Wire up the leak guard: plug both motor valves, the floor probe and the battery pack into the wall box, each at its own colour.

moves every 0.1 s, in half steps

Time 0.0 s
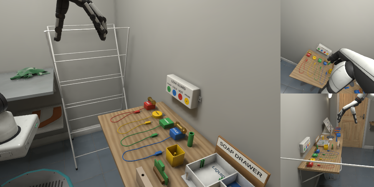C526 R444525420500600501597500525136t521485675i530648677m506649678r482650673l460647646e326513422

R498500499
B505501500
B518503500
B533505500
B544507500
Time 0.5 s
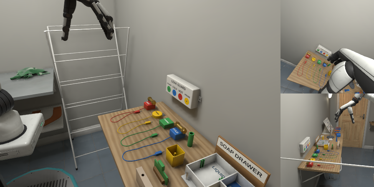C526 R453525424500600501597500525136t521484675i530648677m506649678r482650673l460647646e332513425

B546507500
R502498501 B540506500
B527504500
hold
hold
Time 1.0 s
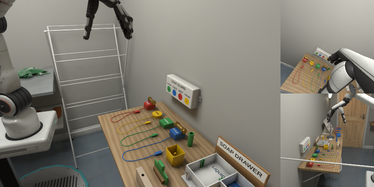C526 R468525430499600500597501526136t521484675i530649677m506649678r482650673l460647646e349513432

hold
hold
hold
hold
hold
hold
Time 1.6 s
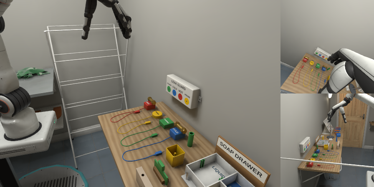C526 R467525430500600501597500525136t521484675i530649677m506649678r482650673l460647646e349513432

Ri499500500m500497500
Ri497500500m500473498r500485502l500497502
Ri494500500m501438479r501441491l502469509
Ri493500499m502425446r502418458l509424494
Rm503449441r503434425l510416453
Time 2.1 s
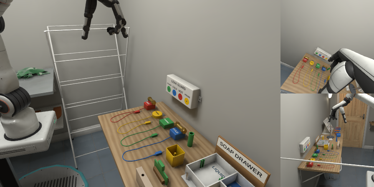C526 R467525430500600501597500525102t521484675i523645677m507571636r484570643l467583648e349513432

Rm502481460r502473443l505453435
Rm501496486r501495474l502490452
Rm500499491r501500496l500500485
Ri500501500r501500493l501500494
R502506501500502500500t500506501i500496500
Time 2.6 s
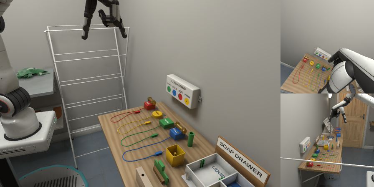C526 R467525430500600501597500525097t521484675i522643678m509562607r486557598l470554588e349513432

R503514502501506498500t500511501i500490500
R509530504504514498500t500513501i500488500
R516550505505522496500t500513500i500489500
R522568507505528496500t500512500i500488500
R524578511508532496500t500512500i500488500
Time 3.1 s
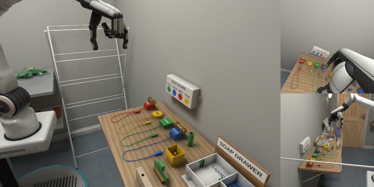C526 R472538432502600505600498507065t522506677i522623678m509562606r486557594l470555585e343513433

R526584512509536494500t500512500i500489500
R527588513507538493500t500511500i500488493
R527586513507536493500t500509498i500488486
R528586511507536493500t500509493i502489480
R527586510507536493500t500510485i502490487
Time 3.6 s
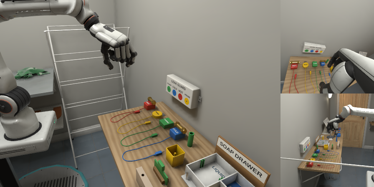C526 R479560435508599510597494475039t522522674i523603663m509562606r486557594l470555585e338513432

R526586512507536493500t500507486i501490494
R527586513507536493500i501491499
R528588511507536493500t502507492
R528588511507538493500t502511494
R526586512509536494500t502510496
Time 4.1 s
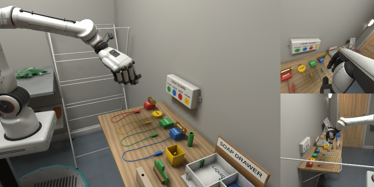C526 R487584438518597513582493443020t523535656i525592657m509561606r486557594l470555585e344513432

R526586512508536496500t499499501i500497498m500500499
R527586510506536494500t501507497i502488495m500500496r500501496l500501497
R527588510507538493500t501503499i500501500m500501500r499500500l500501500
R527588510509538494500t501507497i500497499m500501500r499500499l500500499
R525588509508536496500t500499501i499506502m500500503r500500502l500499502
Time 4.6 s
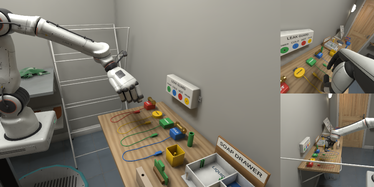C526 R496610442528595513554495416009t525544653i525587655m509562604r486557593l470556584e361514435

R525586509508536496500
R526586508509536494500
R526586508509536494500
R523578505506530494500
R518564505504518498500
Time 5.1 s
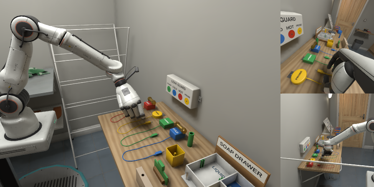C526 R504633444536593509526500403014t524541654i525591656m509562606r486557594l470555585e382521442

R512542500501508498500
R506526499
R503512499
hold
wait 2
R497500498
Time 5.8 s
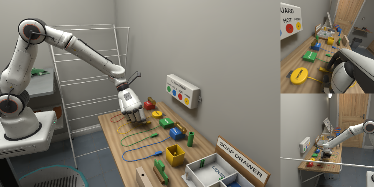C526 R506639444536593508524500403014t524541654i525591656m509562606r486557594l470555585e388523444

R499500497
R504500498
R507500497
R507502497
R507502497501502498500
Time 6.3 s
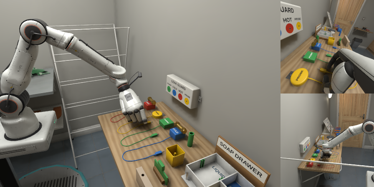C526 R507639443536593508524500403014t524541654i525591656m509562606r486557594l470555585e389524444

R507502497
R507502497
R505502496
R505504496
R507506497500502500500
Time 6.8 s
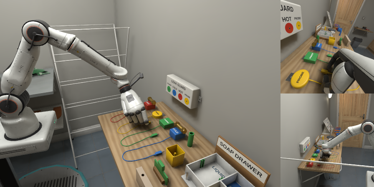C526 R509641443537593509523500403014t524541654i525591656m509562606r486557594l470555585e391525444

R507506497
R504506498
R502506497
R501508498
R501508498
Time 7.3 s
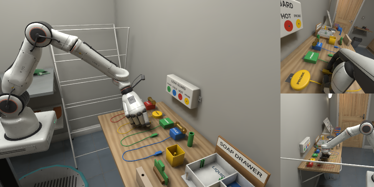C526 R511643442537593508522500402014t524541654i525591656m509562606r486557594l470555585e393527445

R498508499
R498508499
R498508499
R498498499
Rt500500501
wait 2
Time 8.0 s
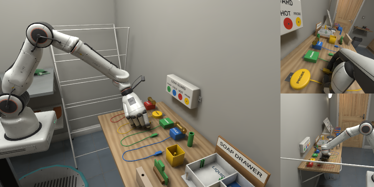C526 R511645442537593508522500402013t524542655i525591656m509562606r486557594l470555585e394527445

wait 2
Rt500502500i500498500
Rt500505500i500496500
Ri500496500
Ri500495500
Rt500502500i501495500
Rt500502500i501495500
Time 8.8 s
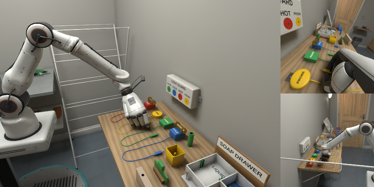C526 R511645442537593508522500402006t525547654i525587656m509561606r486557594l470555585e394527445

Rt500503500i501495500
Rt500503500i500495500
Rt500503500i500495500
Rt501508496i502491495m500500498r500500498l501500498
Rt502519490i504482488m500500496r500500496l501500496
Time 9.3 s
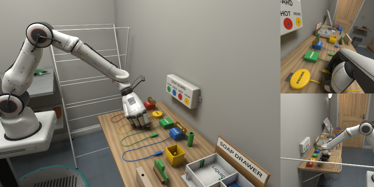C526 R511645442537593508522500402000t525550655i526580657m509561605r486557594l470555584e394527445

Rt504529483i506474481m500500495r500500496
Rt503527485i505475483m500500495r500500496l501501496
Rt503525487i505477485m500500495r500500496l501501496
Rt502520490i504480488m500500496r500500496
Rt502516492i503484491m500500496r500501496l500501497
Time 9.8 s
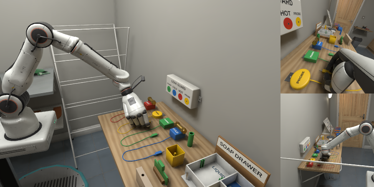C526 R511645442537593508522500402000t525551654i526580657m509562597r486557587l470556578e394527445

Rt501513494i502486493m500500496r499501496l500501497
Rm500500496r499501496l500501497
Rm500500496r500501496l500501497
R498498499
R497496498i503486492m500502498r500502498l500501498
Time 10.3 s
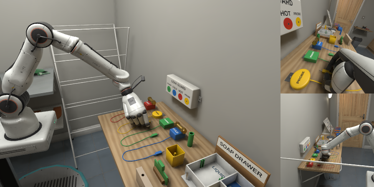C526 R511645442537593508522500402000t524550654i526580657m509562591r486558581l469558573e394527445

hold
hold
Rm500501499r499502499l500501500
hold
R498494499
R498484499
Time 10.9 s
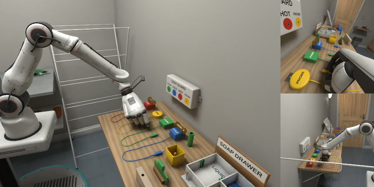C526 R511644442537593508522500402000t524551654i526580657m509564589r486561579l469560572e394527445

R498468499
R501448498
R503428495
R508414488502498501500
R514410483
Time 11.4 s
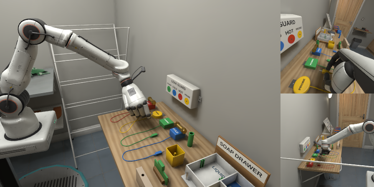C526 R511631441537593508522500402000t524551654i526580657m509564589r486561579l468560572e387523443

R524412475500498500500t502514494
R532422469t502513494
R544430459500498500500
R556442458500496500500
R568460454t502515493i503485491
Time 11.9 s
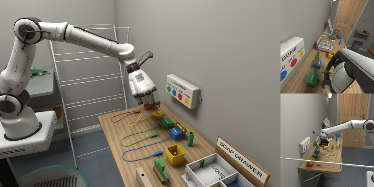C526 R522608432535593510525501403000t525551654i526580657m509564589r486561579l468560572e388523439

R574480460499498497500
R578498472499498497500t502518491i502482489
R571506487t503521490i502479487
R559510501t503523488i500477485
R543508507t504526486i500475483
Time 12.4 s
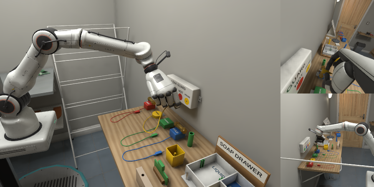C526 R542607426535593510526501404000t523551654i527580657m509564589r486561579l468560572e405534438

R526504508t506529483i505472480
R513500506i506472480
Rt506526485i505474482
Rt505522488i504478485m500501497r500502498l500501498
Rt504518491i503482489r500501497
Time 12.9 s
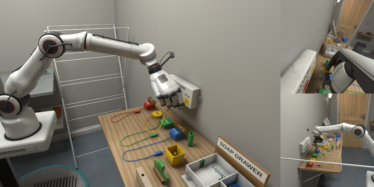C526 R546608428536593510526500403000t524551654i527580657m509565588r486562579l468560571e408537439

Rt503514493i502486491r500501498
Rt503513494i500486492m500500501l501499500
Rm500499502r500500501l501499501
hold
hold
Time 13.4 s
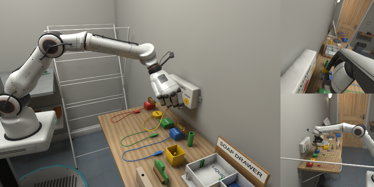C526 R546608428536593510526500403000t525550655i526580657m509564588r486562578l468560571e408537439

hold
hold
hold
hold
hold
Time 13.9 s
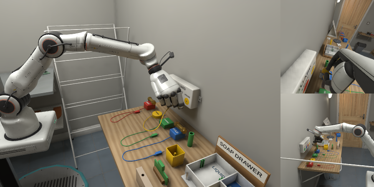C526 R546608428536593510526500403000t525550655i526580657m509564588r486562578l468560571e408537439

hold
R502496504500492500500
R506496506499486502500
R507494504499486502500t503515493i503485492m500500501r499500501l501499501
R507496504499488502500t503514493i503487492
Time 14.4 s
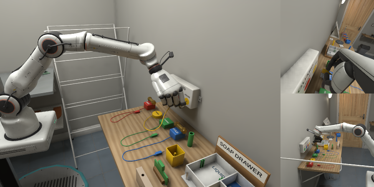C526 R548608429534593512534500406000t525550655i526580657m509564588r486562578l469560571e408537439

R506496506499490502500
R506496506500492500500
R507498504500494500500
R508498503
R509498504
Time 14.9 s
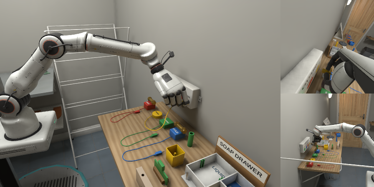C526 R550608430532594514540500408000t526550654i527580656m509564589r485561579l469559572e409538438

R508496505
R507498504
R508498503
hold
R502496501t502515493i502485492
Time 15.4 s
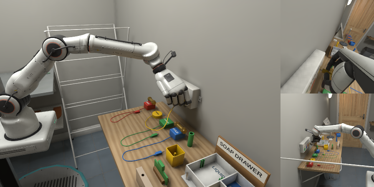C526 R552608431532594514540500408000t525550654i527580656m509564589r485561579l469559572e411540439

Rt503518491i503482489
Rt504521489i504480487
Rt505526486i505476484
R501498503t505528484i506474482
R506496506t506530483i507472481
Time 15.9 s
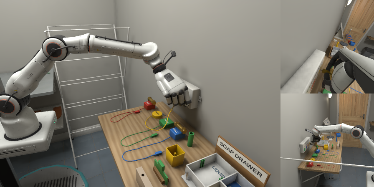C526 R552608431532594514540500408000t524551654i526580657m509564589r485561579l469559572e411541439

R509496508
R509498508
R511496509
R512496510
R513498513
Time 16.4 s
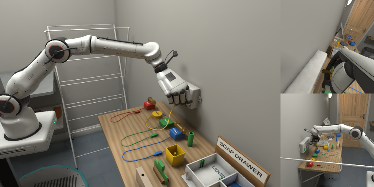C526 R554608433532594514539500408000t523551654i526580657m509564589r485561579l469559572e414543440

R511496512
R508496510
Rt505529483
hold
hold
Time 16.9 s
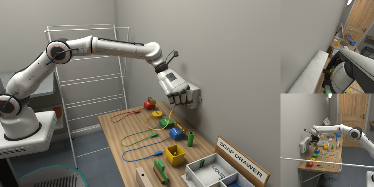C526 R555608433532594514539500408000t523551654i526580657m509564589r485561579l469559572e414544440

R502494504
R498494499
R495494497
R493496496
hold
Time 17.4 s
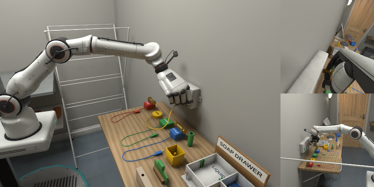C526 R555608433533593514540500408000t523551654i526580657m509564589r485561579l469559572e414543440

hold
R497496501
hold
R497496498501500498500
hold
R497498498500500500500t504525486i505476484
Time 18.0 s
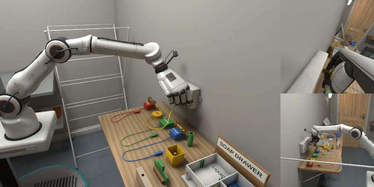C526 R555608433533593514540500408000t523551654i526580657m509564589r485561579l469559572e413543440

Rt501511495i502489494
Rt500499500i500500501l500500501
Rt500499500i500501500l500500501
Rt500498500i500502500l501500500
Ri500502499l501500499
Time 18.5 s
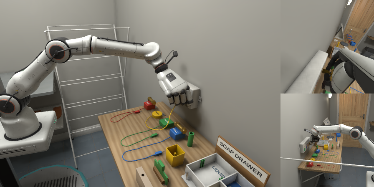C526 R555608433533593514540500408004t523548655i526582657m509564589r485562579l468559572e413543440

Rt500496499i499504499m500500501r500499500l501500500
Rt501490501i499510499m500499507r501500504l499500504
Rt501492500i499508500m500499508r501497508l500498505
Rt501498500m500500508r501498505l501497508
Rm500500508r500498507l501499504
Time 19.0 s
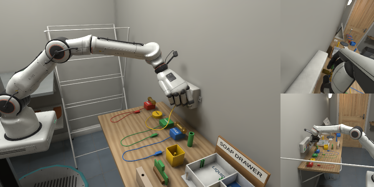C526 R555608433533593514540500408015t524541654i525591657m509563598r486559586l469556579e413543439

Rm500499507r499498507l501500502
R498496499m500500503l501500502
R492488497m500500502r500500503
R486480493m500499502l500500502
R466472497l500500502
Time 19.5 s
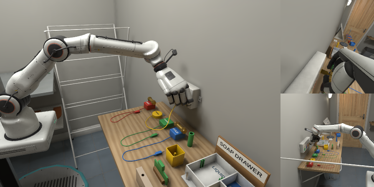C526 R553606432533593514540500408014t524542654i525592657m509562604r486557594l469557582e412541439

R445470504
R425476520l501499501
R413492534501502503500l501499501
R411508544501504503500l501499501
R412516547502506501500
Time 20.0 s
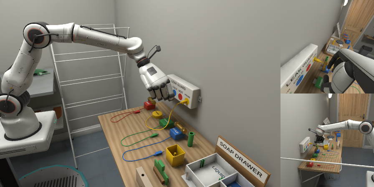C526 R532603440534593514538500407014t525542654i525592657m509562605r486557594l470555584e395527440

R412520550502506501500
R416524552502506504500
R418530556502506504500
R422532554503506502500
R424538553503506502500
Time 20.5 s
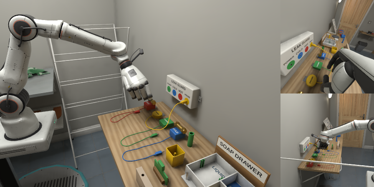C526 R509611454535593514532502405014t525542654i525592657m509562605r486557594l470555584e380520443

R426542554503506502500
R429548554502506501500
R434556553502506501500
R448568547503504502500
R462578540503504502500
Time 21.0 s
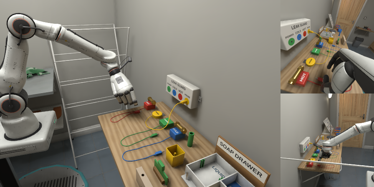C526 R493626468536592513527503404014t525542654i525592657m509561605r486557594l470555584e375519446

R482576527
R501566513
R509546501
R508528498
R504510498502500501500
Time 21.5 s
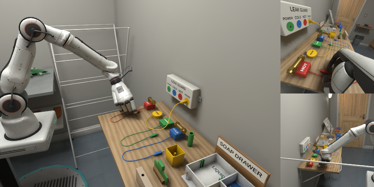C526 R493640471536592514526504404014t525542654i525592657m509561605r486557594l470555584e383522451

hold
hold
hold
R503500499
R507502500500502500500
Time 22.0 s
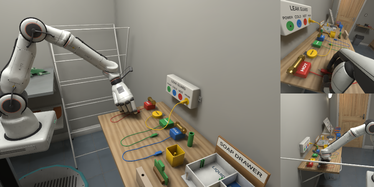C526 R494640471535593514526504404014t525542654i525592657m509561605r486557594l470555584e383523451

R507504500
R506504499500502500500
R504506498
R504506498
R503506499500502500500
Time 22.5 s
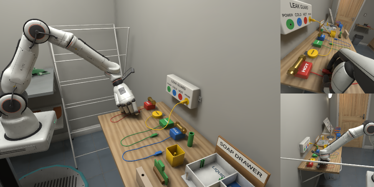C526 R496642471535593513525504403014t525542654i525592657m509561605r486557594l470555584e386524453

R503506499
R500508500
R498508499
R497510498
R498498499
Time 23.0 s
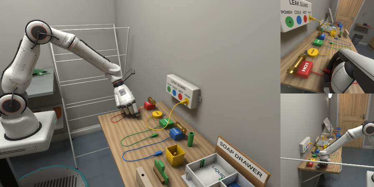C526 R496645471535593513524504403013t525542654i525591656m509561605r486557594l470555584e387525453

hold
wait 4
Ri500499500
Rt500505500i501495500
hold
Ri500495500
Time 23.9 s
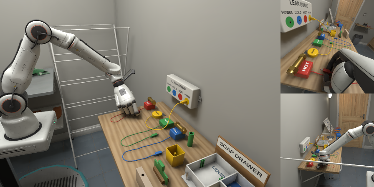C526 R496644471535593513524504403007t525546655i525587657m509561605r486557594l470555584e387525453

Rt500502500i500495500
Ri500495500
Rt500503500i501495500
Rt500503500i501495500
Rt500504500i501495500
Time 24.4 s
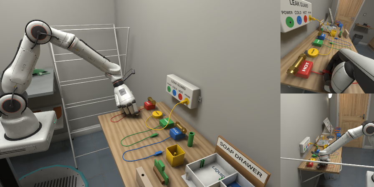C526 R496644471535593513524504403002t525548655i526581658m509561605r486557594l470555584e387525453

Rt500506497i501493496m500500499r500500499l500500499
Rt502519491i504482489m500500496r500500496l500501497
Rt504529484i506473481m500500495l501501496
Rt504530483i502471480m500500495r500500496l501501496
Ri499473481m500500495r500500496l501501497
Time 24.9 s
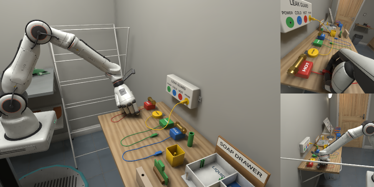C526 R496644471535593513524504403000t524550655i527579657m509562599r486557589l470557580e387525453

Rt505531482i505471480m500500496r500500496l500501497
Rm500500496r500501496l500501497
Rm500500496r500501496l500501497
Rm500500496r499501496l500501497
Rm500501496r499501496l500501497
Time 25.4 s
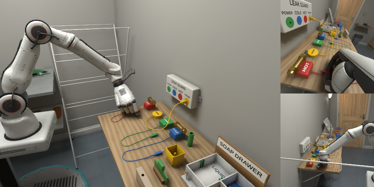C526 R496644471535593513524504403000t524550655i526579657m509562593r486558583l470558575e387525453

R498498499
R498490499i507470479m500502498r500502498l500501498
R497476498
R499452497498498499500
R504430493497498498500
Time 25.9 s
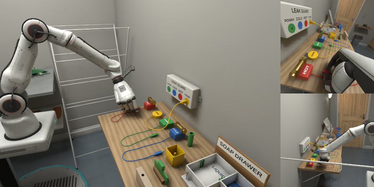C526 R496637471536593512525503403000t523550655i526579657m509564589r486560580l469560572e385524452

R512416486492498497500
R517412478489498495500
R526414467487498494500
R536420456486498496500
R546432449486498496500
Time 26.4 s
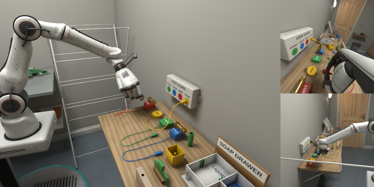C526 R504614462538592503527492404000t523550655i526579657m509564589r486560580l469560572e380521448

R552444443486498493500
R559458439486498493500
R564468439486496493500
R571480439486496493500
R573488443487498491500
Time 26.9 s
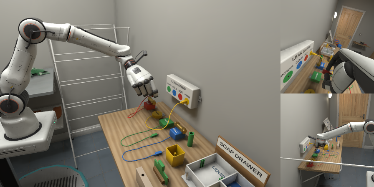C526 R522605445543590493529479407000t523550655i526579657m509564589r486560580l469560572e386523446

R576500454487498491500
R577508467488498492500
R566512483492498495500
R553510496
R534506506
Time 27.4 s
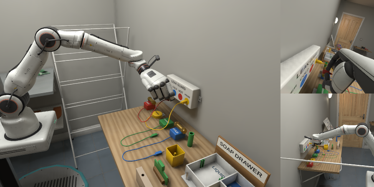C526 R539607439545588487530471409000t523550655i526579657m509564589r486560580l469560572e400532447

R519502508
R508500505
hold
hold
hold
hold
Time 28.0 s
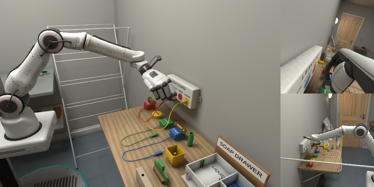C526 R542608440546588487529471409000t523550655i526579657m509564589r486560580l469560572e403534448

hold
hold
R504496505501500498500
R511496509
R515496510501500498500
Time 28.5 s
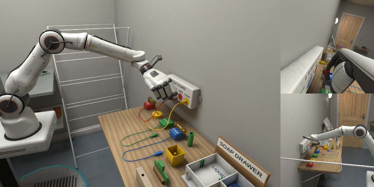C526 R544607442547587487529471409000t523550655i526579657m509564589r486560580l469560572e403535449

R516496508
R513498506
R509498504
R508498503
R508498503
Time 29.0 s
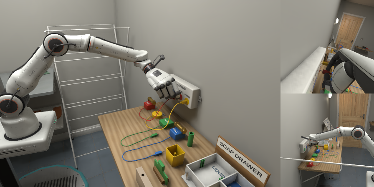C526 R547607443547587488529471409000t523550655i526579657m509564589r486560580l469560572e406538450

hold
hold
R500498500
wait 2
R503498502
R507498504
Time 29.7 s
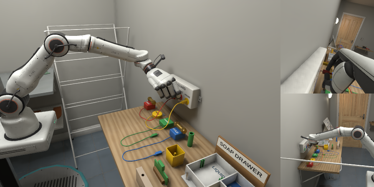C526 R548607444547587488529471409000t523550655i526579657m509564589r486560580l469560572e407539450

R510498507
R509500508
R509498508
R511498509
R512500510
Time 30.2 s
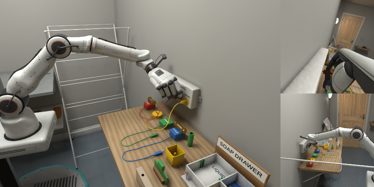C526 R550607445547587488528472408000t521551654i526580658m509564589r486560580l469560572e409541451

R511502512
R510500511
hold
hold
hold
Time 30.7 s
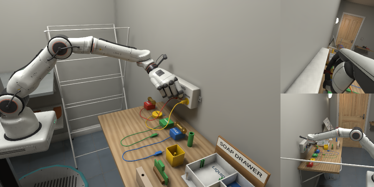C526 R551607445548587488528472408000t521551654i526580658m509564589r486560580l469560572e410542451

R499498502
R495498497t509530483i507469478r499501499
R493498496500498500500
hold
hold
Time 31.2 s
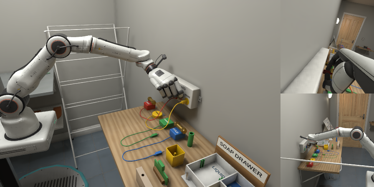C526 R550607445548587489530472409000t522551655i526580658m509564589r485561579l469560572e409540451

Rt506524487i505476484
Rt502508497i501491496
Rt500499500i500501500
Rt500499500
Rt500498500i500502500
Rt500498500i500502500
Rt500495499i499507499m500499502r500499502l500499502
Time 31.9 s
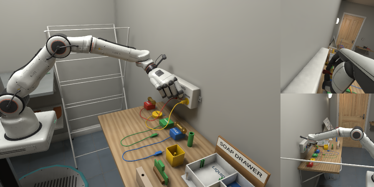C526 R550607445548587488530472409004t522548655i526582658m509564589r485561579l469560572e409540450

Rt501490500i499511499m500499508l501496504
Rt501486500i498514498m500497510r500498508l501498504
Rt497485508i497515503m500499510r500498506l501498507
Rt497486515i497515513m499500507l501499506
Rt499488518i498516520m499501505r500500503l501500503
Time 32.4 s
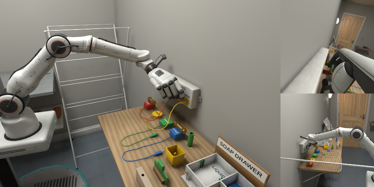C526 R550607445548587488530471409034t520528664i522604663m509562602r486558587l469556580e409540450

Rt503487513i499512515r500500503l501500502
Rt501493506i500514508r500500503l500500503
Ri500515504r500500503
Ri500517502r500500503l501500502
Ri500519501
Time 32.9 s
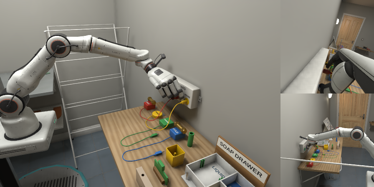C526 R549606446548587488529471409046t521517677i522606679m508562605r486558592l469556584e408540451

Rt501499500i499521500r500499502
Ri499523499
Ri499524498
Ri499526498
Ri498527498
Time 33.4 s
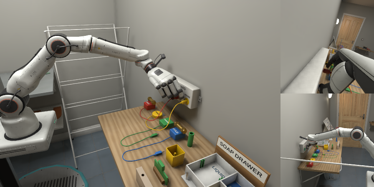C526 R549607447548587488529471409047t521516676i522608678m508562605r486557594l470556584e408540451

Ri498528498
Ri498530498
Ri498531497
Ri498532497
Ri498533497
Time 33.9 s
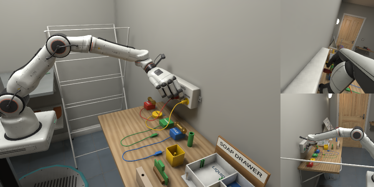C526 R549607447548587488530471409048t521517676i522611678m508562605r486557594l470556584e408540451

Ri498533497
Ri499534496
R506502480502502501500i498535496
Ri498536496
Rt501499501i498537496
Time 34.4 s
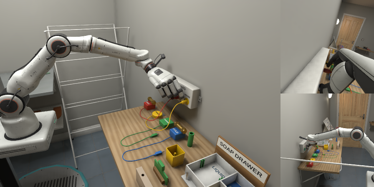C526 R549607448548587488530471409049t521517677i522612678m508562605r486557594l470556584e408540451

hold
Ri499538495
Rt502498500i499539495
hold
Ri498540494
Rt502498499i498541494
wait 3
Rt503499500
Ri499541494
Rt503499501
hold
hold
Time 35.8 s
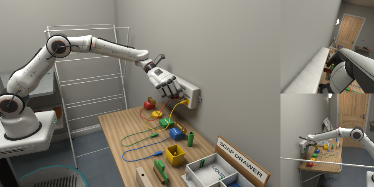C526 R549607448548587488530470409051t521516676i521613678m508562605r486557594l470556584e408540451

R505498474
R500492474
R491482473
R475468462
R457464448t499500500
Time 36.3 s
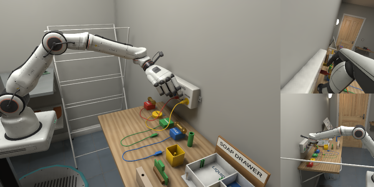C526 R545602445548587488530471409061t524515677i522633678m508562605r486557594l470556584e405537450

R445472428507502504500i497536493
R437484428514498507500t498501500i500484503
R436490427518498509500i501468506
R439500422518498509500i501471504
R443508419518498509500i501485501
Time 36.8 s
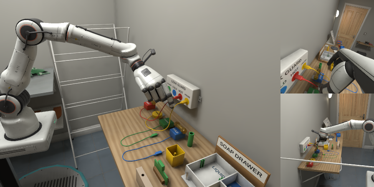C526 R529600424543590501533485407054t522516677i521620678m508562605r486557594l470556584e389524439

R444516418519498510500
R447524420519498510500
R452532420518498509500
R458544425516498508500
R463554428518498509500
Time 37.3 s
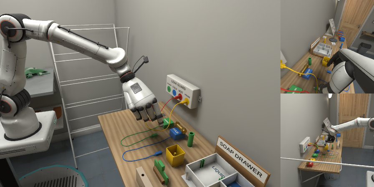C526 R516610404535592518536505407052t521516677i522617678m508562605r486557594l470556584e380519430

R475568436518498509500
R487572446516498508500
R496568462510500507500
R500556474503500502500
R502538487
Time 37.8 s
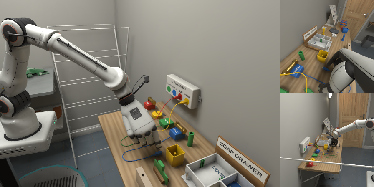C526 R515628393529591529537517409052t521516677i522617678m508562605r486557594l470556584e386522424

R500520493
R499508497
R498500499
hold
hold
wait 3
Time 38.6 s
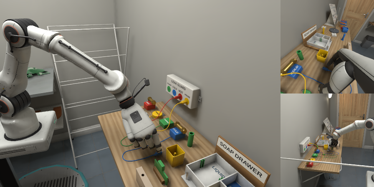C526 R515630393529591528537516408052t521516677i522617678m508562605r486557594l470556584e388523423

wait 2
R500504500
R501508498
R501510498
R498508499
R498510499
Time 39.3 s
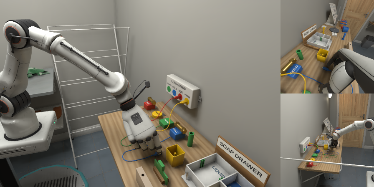C526 R515632392529591528537516408052t521516677i522617678m508562605r486557594l470556584e389524423

R498510499
R498510499
R498508499
R497508501
R497508501
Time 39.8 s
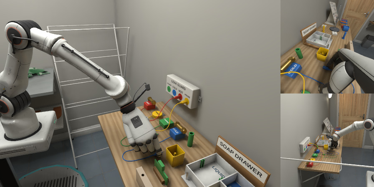C526 R515636392529591528537516408052t521516677i522617678m508562605r486557594l470556584e390525422

R499508502
R499506502
R496500502
R497498501
hold
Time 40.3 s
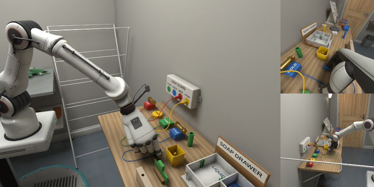C526 R515637392530591528537516408052t521516677i522617678m508562605r486557594l470556584e391525422

hold
hold
Ri499500500
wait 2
R496498507
R492498512i500501499
R492498516
R493498514
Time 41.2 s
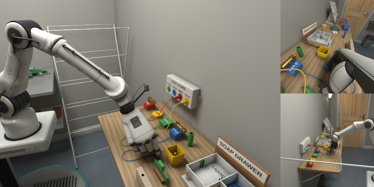C526 R515637394530591528537516408052t521516677i521617677m508562605r486557594l470556584e390524423

R493496510i500500501
R496496507
R497498505
hold
hold
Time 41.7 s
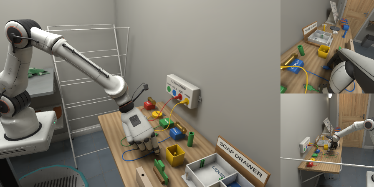C526 R514637396530591528537516408052t521516677i521617678m508562605r486557594l470556584e389524424

hold
hold
hold
R498492499498500499500t500504499i500495498
R498486499496500499500t500507494i500490488
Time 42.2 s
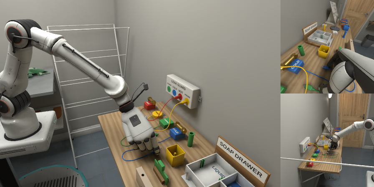C526 R514636396530591527537516408050t522517677i521615678m508562605r486557594l470556584e389524424

R499482497494498498500t500511485i501488482
R501484496495498497500t501509483i503489482
R499488494495498497500t500502492i503490490
R500492493t501504492i501490497
R501494491496498499500t502510494i501495500
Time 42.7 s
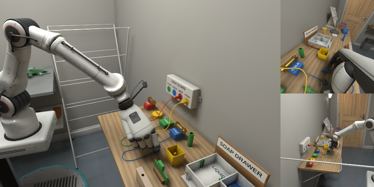C526 R514633394531592524538511408028t522530659i524595656m508562605r486557594l470556584e388523424

R501498491494498498500t502512495i500496500
R500500493495498497500t499499502i500497499
R498504492495500497500t500507498i502487495m500500497r500501497l500500498
R499506490495500497500t501503499i500499500m500500501r500501500l500499500
R500510493495498497500t501505497i500498499m500500501r501500500
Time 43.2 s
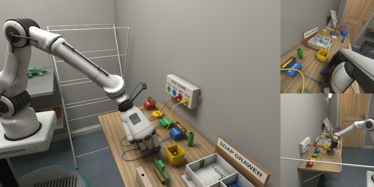C526 R515634392533592520540505408011t524542654i525586654m508562603r486557592l470556584e388523424

R500514493494498498500t501500500i499505502m500500502r500500501l500500501
R501518496494498498500m500500501
R499524497t500499501
R498524499497500498500
R498514499497500498500
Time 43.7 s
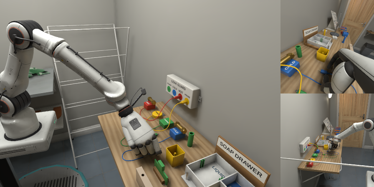C526 R516640390534593516541501409013t525542654i525591656m509562605r486557593l469555585e391525424

hold
hold
hold
R502500501
R504502501500498500500
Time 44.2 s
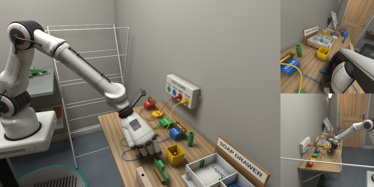C526 R516641390534593516542500409013t525542654i525591656m509562605r486557593l469555585e392525424

R504504501
R504504501500498500500
R504506501
R503506499498498499500
R500506500
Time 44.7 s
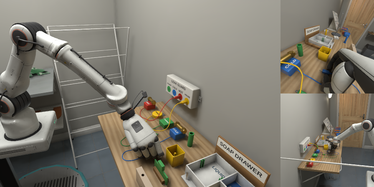C526 R518643390534593516543499410013t525542654i525591656m509562605r486557593l469555585e394526423

R499508502
R499508502
R499508502
R497508501
R497498501
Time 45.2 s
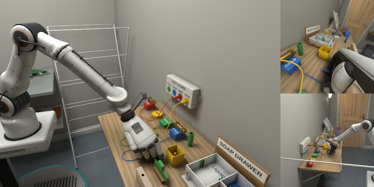C526 R518645390534593516544499410013t525542654i525591656m509562605r486557593l469555585e395527423

hold
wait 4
R498498499t500504500i500497500
Rt500506500i501495500
hold
Ri500495500
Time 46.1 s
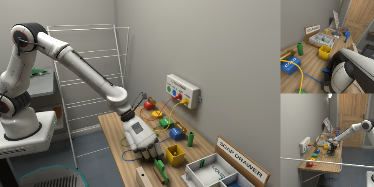C526 R518645390534593516543499410006t525547654i526587656m509561605r486557593l469555585e395527423

Ri500495500
Rt500502500i500495500
Rt500503500i501495500
Rt500503500i501495500
Rt500504498i501494497m500500499
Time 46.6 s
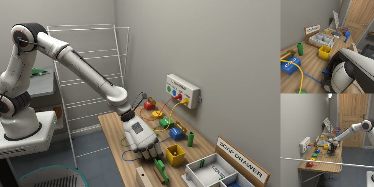C526 R518645390534593516543499410001t525549655i526582657m509561605r486557593l469555585e395527423

Rt502516492i503484490m500500496r500500496l501501497
Rt504526485i505476483m500500495l501501496
Rt504528484i505474482m500500495r500500496
Rt503525487i504476485m500500495r500500496l501501496
Rt503521490i504479488m500500496r500500496
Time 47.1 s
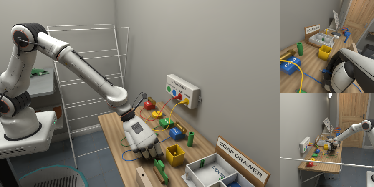C526 R518645390534593516543499410000t525551654i527581656m509562598r486557588l470557580e395527423

Rt502517492i503483490m500500496r500501496l501501497
Rt501513494i502486493m500500496r500501496l500501497
Rm500500496r500501496l500501497
Rm500500496r500501496l500501497
Rt503513494i502486492m500501497r499501497l500501497
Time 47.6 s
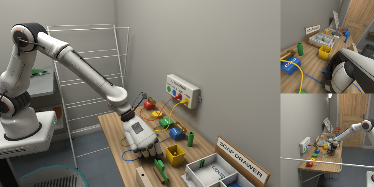C526 R518645390534593516543499410000t524551654i526581657m509562592r486559582l470559574e395527423

R497494501
R497484501m500502498r499502498
R499468502
R498444506
R498422513497502498500
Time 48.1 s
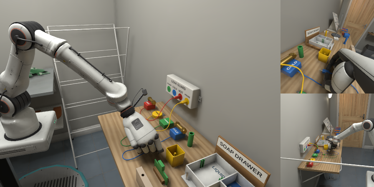C526 R518638391534593516543499410000t524551654i526580657m509564589r485560579l469559572e391525424

R497406529493506496500t503515493i503484491r500501500
R500406548492508495500t503518491i503482489
R502414566489508495500t504521489i503479487
R505424580489508495500t504524487i502476484
R507438591489508495500t505527485i504474482
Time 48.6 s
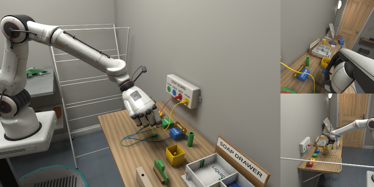C526 R518616402539592506537491408000t525551654i526580657m509564589r486561580l469559572e382520431

R510452598489508495500t505529483i506472481
R514464603490508493500
R515474608490508493500
R521486607490508493500i506472480
R528494607490508493500
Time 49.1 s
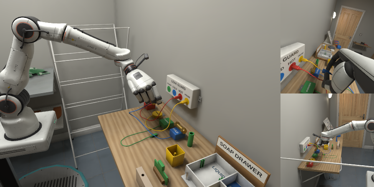C526 R523605432545589492528478406000t525551654i526580657m509564589r486561580l469559572e386522442

R533504598490508493500
R539510586492506495500
R540512562
R539510540
R529506521501500498500
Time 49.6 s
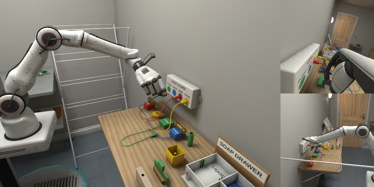C526 R533607452547587485522472407000t525551654i526580657m509564589r486561580l469559572e399533453

R518502509
hold
Rt505527484i506474482r500501499
R498498499t504523487i505478485m500501498r500502498l500501498
Rt503519490i504482489m500501497r500501497
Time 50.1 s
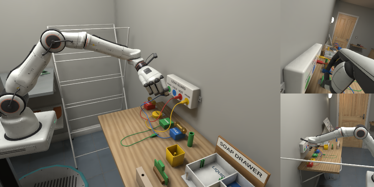C526 R535607453547587485522472407000t525551654i526580657m509564588r486562579l469560572e401535454

R501498498500496500500t502515493i503485492r499501498
R506498499498488503500t502513493i503487492m501500500
R509498501497482508500m500500502r500500501l500499501
R511496502498482506500t502514493m500499502
R512496503498486503500t503517491i503483490m500499502l501499501
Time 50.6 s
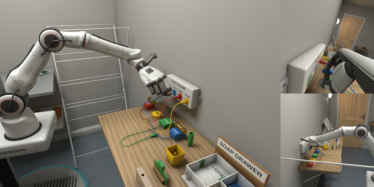C526 R538608454545588488533471410000t525551654i527580657m509565588r486562578l468560571e400534452

R512498503499490502500t503520490i503481488r500500501l501500501
R512498503499494502500t503518491i501482489r499500500
R511498502t502514494i499486492m500501499l501501500
R508498503t503513494i500487492l501500500
R508498503501500498500
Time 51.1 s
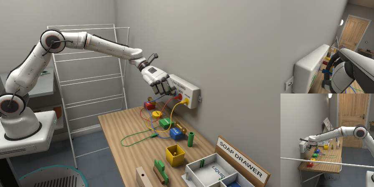C526 R541608455544589490538471412000t525551654i527580657m509565588r485562579l468560572e402535453

R508498503m500499501
Rt504517492i503483490
Rt505520490i503480488
R502498501t505523488i501478486
Rt506526486i499475483
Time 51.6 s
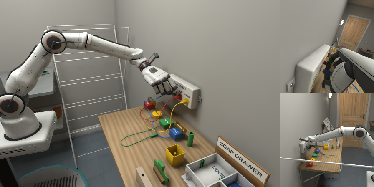C526 R542608456545589490538471412000t524551654i529580656m509564589r485562579l468560572e403536453

R497498498t507529484i503472481
R487498494t507527484i504474482
R478498490t506524487i504478486m500501498r500501499l500501499
R474498488t505520490i503481489m500501497r500501497l500501498
R479498491t504516492i502485492m500501497
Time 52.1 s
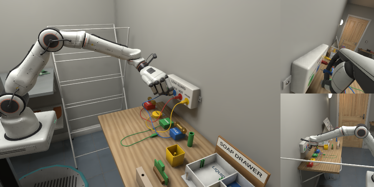C526 R539608454545589490538471412000t525551655i526580657m509565587r485562578l468561571e400533452

R489498495t503514493i502487493m500501500r500500499l501500500
Rm500500502r500500501l501499501
hold
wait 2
Rm500499501r500499501l501500501
R497498498
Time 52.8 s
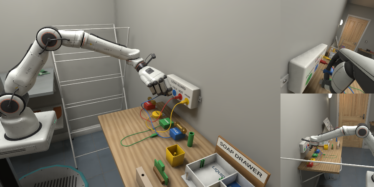C526 R537608454545589490538471412000t525551655i526580657m509565588r486562578l468560571e399532451

R498498496
hold
hold
hold
R502498501502496497500
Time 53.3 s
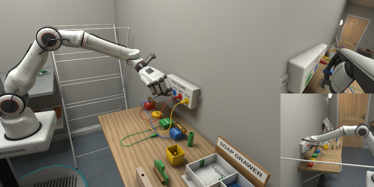C526 R537608454545589490538471412000t525551655i526580657m509564589r486561579l468560572e399532451

R505498503503492492500
R506498502503490492500
R505500503503492495500
R507498504502496497500
R508498503502498497500
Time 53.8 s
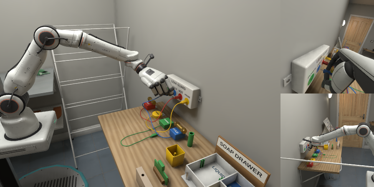C526 R540608455550586495542471414000t525551655i526580657m509564589r486561579l468560572e398531450

R509498504501498498500
R508498503
R508498503
R508498503
hold
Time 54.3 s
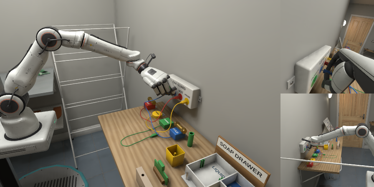C526 R543607456550586496543471415000t525551654i526580656m509564589r486561579l468560572e400532451

Rt504516492
Rt503514493i502488494
hold
R500498500
R503498502
R507500504t504516492i503486492
R510500507t504519490i503483490
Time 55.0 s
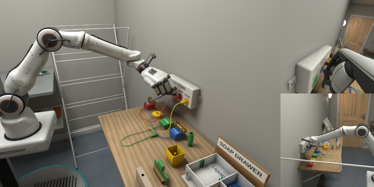C526 R543608457551586496543471414000t525551654i526580656m509564589r486561579l468560572e400533451

R510500507t504522489i504481489
R510498507t505525487i505478487
R512498508t505527484i505476484
R512500510t506530482i506473482
R512500510
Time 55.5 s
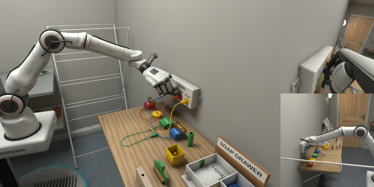C526 R545608458550586496542471414000t525551654i526580656m509564589r486561579l468560572e402535452

Rt504529483i506472481
hold
hold
R504500505
R500498500
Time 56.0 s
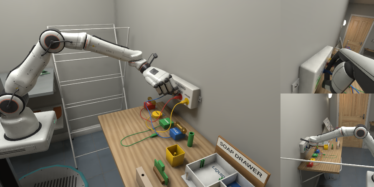C526 R546608458551586496542471414000t524551654i526580656m509564589r486561579l468560572e402535452

R497498498
R495498497
R495498497
Rt505528484i506474483
Ri506474482
Rt504529482i506473481
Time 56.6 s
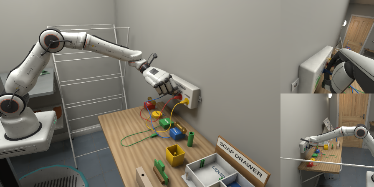C526 R545608457551586496543471415000t525551655i526580656m509564589r486561579l468560572e402534451

hold
hold
hold
hold
hold
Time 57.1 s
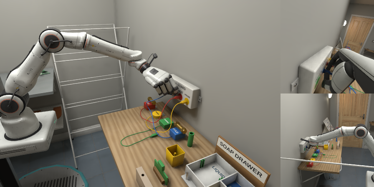C526 R545608457550586496543471415000t525551654i526580656m509564589r486561579l468560572e402534451

Rt502521489i504480488
Rt501506497i501493497
Rt500499500i500501500
Rt500498500
Rt500498500i500502500
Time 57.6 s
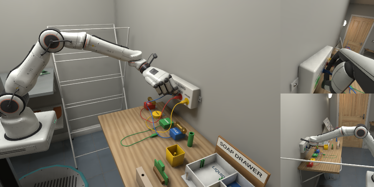C526 R545608457550586496543471414003t525548655i526582657m509564589r486561579l468560572e401534451

Rt500498500i500502500
Rt500494500i499507500m500499503r500499502l500499502
Rt500492500i499509500m500498509r500498506l500499504
Rt500495500m500497511r500498505l501497508
Rt500499500m500499510r500498509l501498504
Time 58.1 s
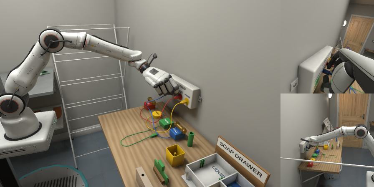C526 R545608457550586496543471414014t525541655i525591657m509561597r486559584l468558576e401534451

Rm499500507r500500506l502497505
Rr500501505l502498504
R497496498m500501502r500500503
R491488499l500500502
R482480495m500500501r500499502l500501502
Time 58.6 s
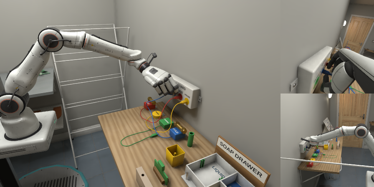C526 R544606457551586496543471415014t525542655i525592657m509562605r486558592l470555583e401533451

R463472480m500500501
R446474462r500499501
R436486441507502504500l500500501
R431506426512506508500
R434522418512508510500
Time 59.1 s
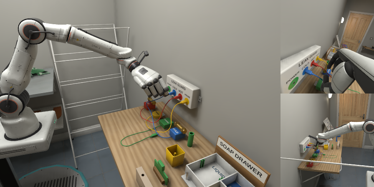C526 R529604443548588499542477412014t525542655i525592657m509562605r486557594l470555585e388523444

R440532420512508510500
R443542419512508510500
R448548423512508510500
R455558427512508510500
R463568433512508510500
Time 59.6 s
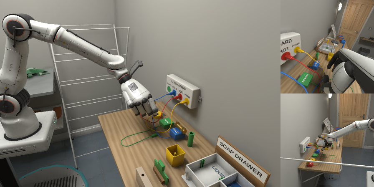C526 R515618423540591508537491407014t525542655i525592657m509562605r486557594l470555585e380519436

R477582444512508510500
R491586458511506509500
R504578476506504506500
R511562490
R511540498500502500500
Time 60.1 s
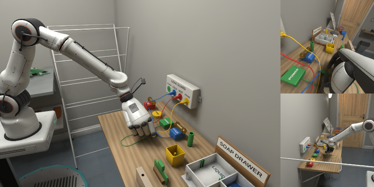C526 R514638415535593513534500406014t525542655i525592657m509562605r486557594l470555585e389523433

R507522500
hold
hold
hold
hold
R500500500
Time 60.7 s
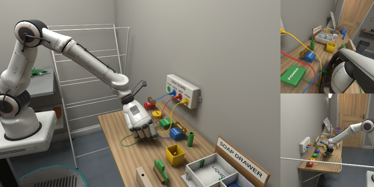C526 R515641415535593512533500406014t525542655i525592657m509562605r486557594l470555585e392525434

R503500499
R506502502500502500500
R506504502
R506506502500502500500
R504506501
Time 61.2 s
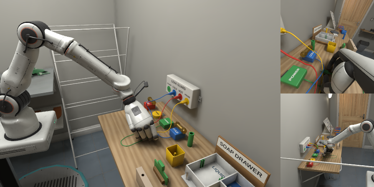C526 R517642416535593512532500405014t525542655i525592657m509562605r486557594l470555585e394526434

R502506501500502500500
R502506501
R502508501
R500510500
R498508499
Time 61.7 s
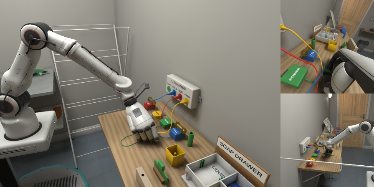C526 R518645416535593511531500405014t525542655i525592656m509562605r486557594l470555585e396527434

R498498499
Ri499500500
Rt499500500
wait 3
Rt500501500i500498500
Rt500505500i500495500
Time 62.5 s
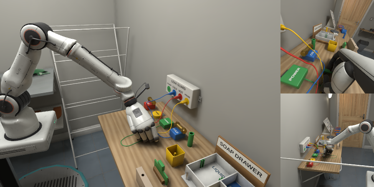C526 R518645416535593511531500405013t524542654i524592656m509562605r486557594l470555585e396527434

hold
Ri501495500
Rt500502500i501495500
Rt500502500i501495500
Rt500503500i500495500
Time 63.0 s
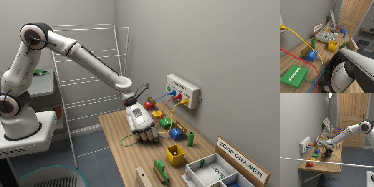C526 R518645416535593511531500405004t524547654i526584657m509562605r486557594l470555585e396527434

Rt500503500i500495500
Rt500499500i500499500
Rt501509496i502491495m500500498r500500498l501500498
Rt502521490i504480488m500500496r500500496l501501496
Rt504530483i506472481m500500495r500500496
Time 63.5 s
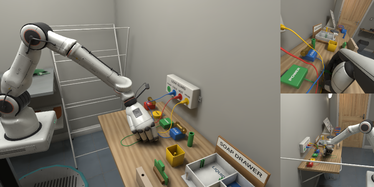C526 R518645416535593511531500405000t525550654i526580656m509562604r486557592l470555583e396527434

Rm500500495r500500496l501501496
Rt504530483i505471480m500500495r500500496l501501497
Rm500500496r500500496l501501497
Ri506471480m500500496r500501496l500501497
Rm500500496r500501496l500500497
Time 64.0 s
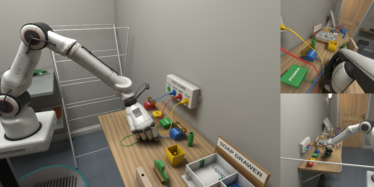C526 R518645416535593511531500405000t524551654i527580657m509562595r486557585l470557577e396527434

Ri506470480m500500496r499501496l500501497
R489496495t505530482m500501496r499501497l500501497
R479494491
R466478487t505531482m500502498r500502498l500501498
R457456486
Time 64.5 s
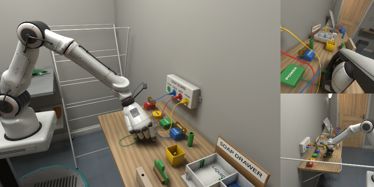C526 R515644415535593511531500405000t524551655i526580657m509563590r486559581l469559573e392525433

R464428496
R483410515498502499500i507470479r499502499
R499406538494502498500
R509410556488500497500
R515420572486500496500
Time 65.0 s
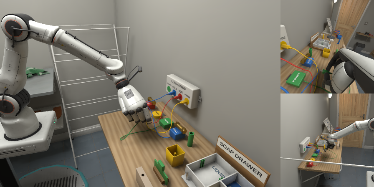C526 R510623418538592508530496405000t524551655i526580658m509564589r485561579l469559572e379519435

R517434583486502496500
R521450592486502493500
R525460600486500493500
R530474601487500494500
R534484601487500494500
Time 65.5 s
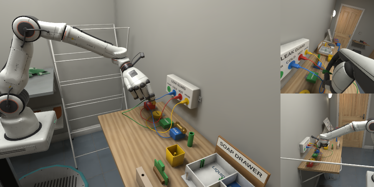C526 R516607444543590494528480406000t524551655i526580658m509564589r485561579l469559572e384522445

R541496598486500493500
R544504589487500494500
R543510569493500496500
R541510546
R533508526
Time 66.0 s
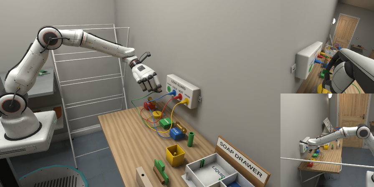C526 R528608465546587485526471408000t524551655i526580658m509564589r485561579l469559572e397533457

R522504514
R509500504
R503498499
hold
hold
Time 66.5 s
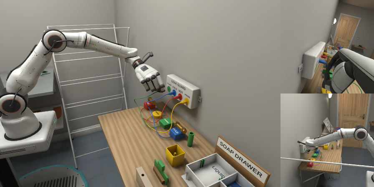C526 R531608467547587486526471408000t524551655i526580658m509564589r485561579l469559572e400535459

R503496499
R508494498499500497500
R510494499501500496500
R510494499
R509494501501498498500
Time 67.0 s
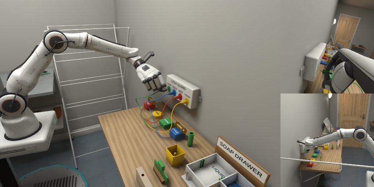C526 R534607467548586486526471408000t524551655i526580658m509564589r485561579l469559572e401536459

R511496502
R509498504
R508500503
R508498503
R509496501
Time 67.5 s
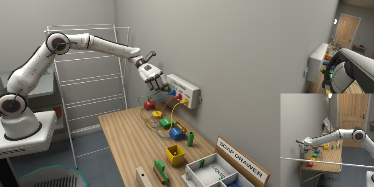C526 R537607469549586487526471408000t524551655i526580658m509564589r485561579l469559572e403538460

hold
hold
R500498500
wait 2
R503498502
R506498506
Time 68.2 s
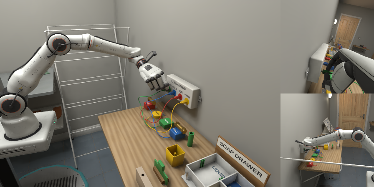C526 R538607469549586487526471408000t523551655i526580658m509564589r485561579l469559572e404539460

R509500508
R511498509
R511500509
R509500508
R509500508
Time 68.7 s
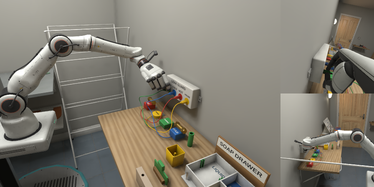C526 R539607470549586486525471408000t521552654i526581658m509564589r485561579l469559572e406541461

hold
hold
R503500502
R498500499
R496500495
R494500494
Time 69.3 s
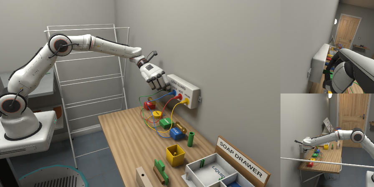C526 R539607470549586487526471408000t522551654i526580658m509564589r485561579l469559572e405540461

hold
hold
R497498498500500500500
hold
hold
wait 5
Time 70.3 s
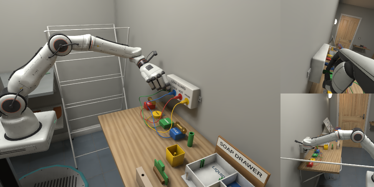C526 R539607470549586487526471408000t522551654i526580658m509564589r485561579l469559572e405540461

R498498499t506529483i507471480
Rt503515493i503485492r501500500l499500500
Rt500499500i500499500
Ri500501500
Rt500498500i500502500
Rt500498500i500502500r499500500l501500500
Rt500497500i499503500
Rt501492500i499510499m500498506r500497504l502497503
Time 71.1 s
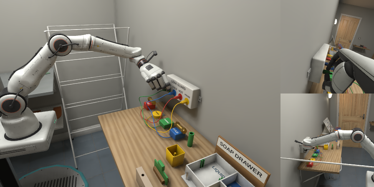C526 R539607470549586487526471408005t522548655i525584658m509564589r486561579l468559572e405540461

Rt502493500i499509498m500497510r500497509l501498504
Rt502496500i500505499m500498511r500499507l501498508
Rm500500509r500499504l501499505
Rr500500503
Rm500501503r500500503l500500502
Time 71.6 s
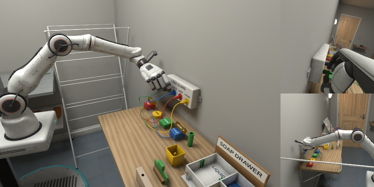C526 R539607470549586487526471408014t524541655i525592657m509561603r486558588l469556580e405540461

R493492496r500500503l500500502
R486484496r500500503l500500502
R472468491r500500503l501500502
R455454485r500499502l501500502
R438446474507498504500l501500502
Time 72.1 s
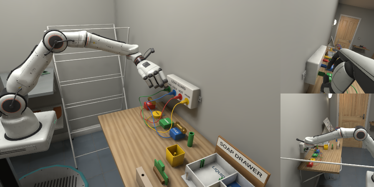C526 R533601468549586487526471408015t524541655i525592657m509562605r486558593l470556583e399534458

R424446462515494510500
R419448452520492513500
R416450450523490515500
R423456457522490517500
R436464463519492515500
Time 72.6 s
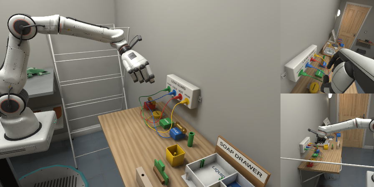C526 R512588458540591506536491407015t524541655i525592657m509562605r486557594l470556584e376518443

R454476472512494510500
R469484482507496507500
R484492492504498505500
R494496498
R498498499
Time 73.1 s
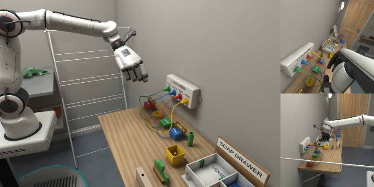C526 R504585454535593515540500408015t524541655i525592657m509562605r486557594l470556584e368515439

hold
hold
hold
hold
hold
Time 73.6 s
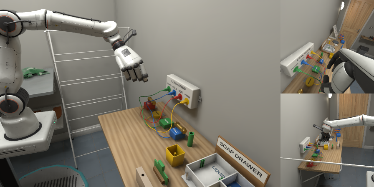C526 R504585454534593514540499408015t524541655i525592657m509562605r486557594l470556584e368516439

hold
hold
hold
hold
hold
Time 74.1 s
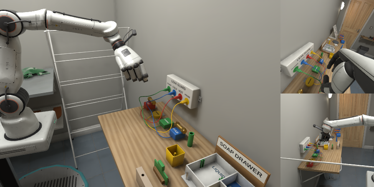C526 R504585454534593514540499408015t524541655i525592657m509562605r486557594l470556584e368516439

done
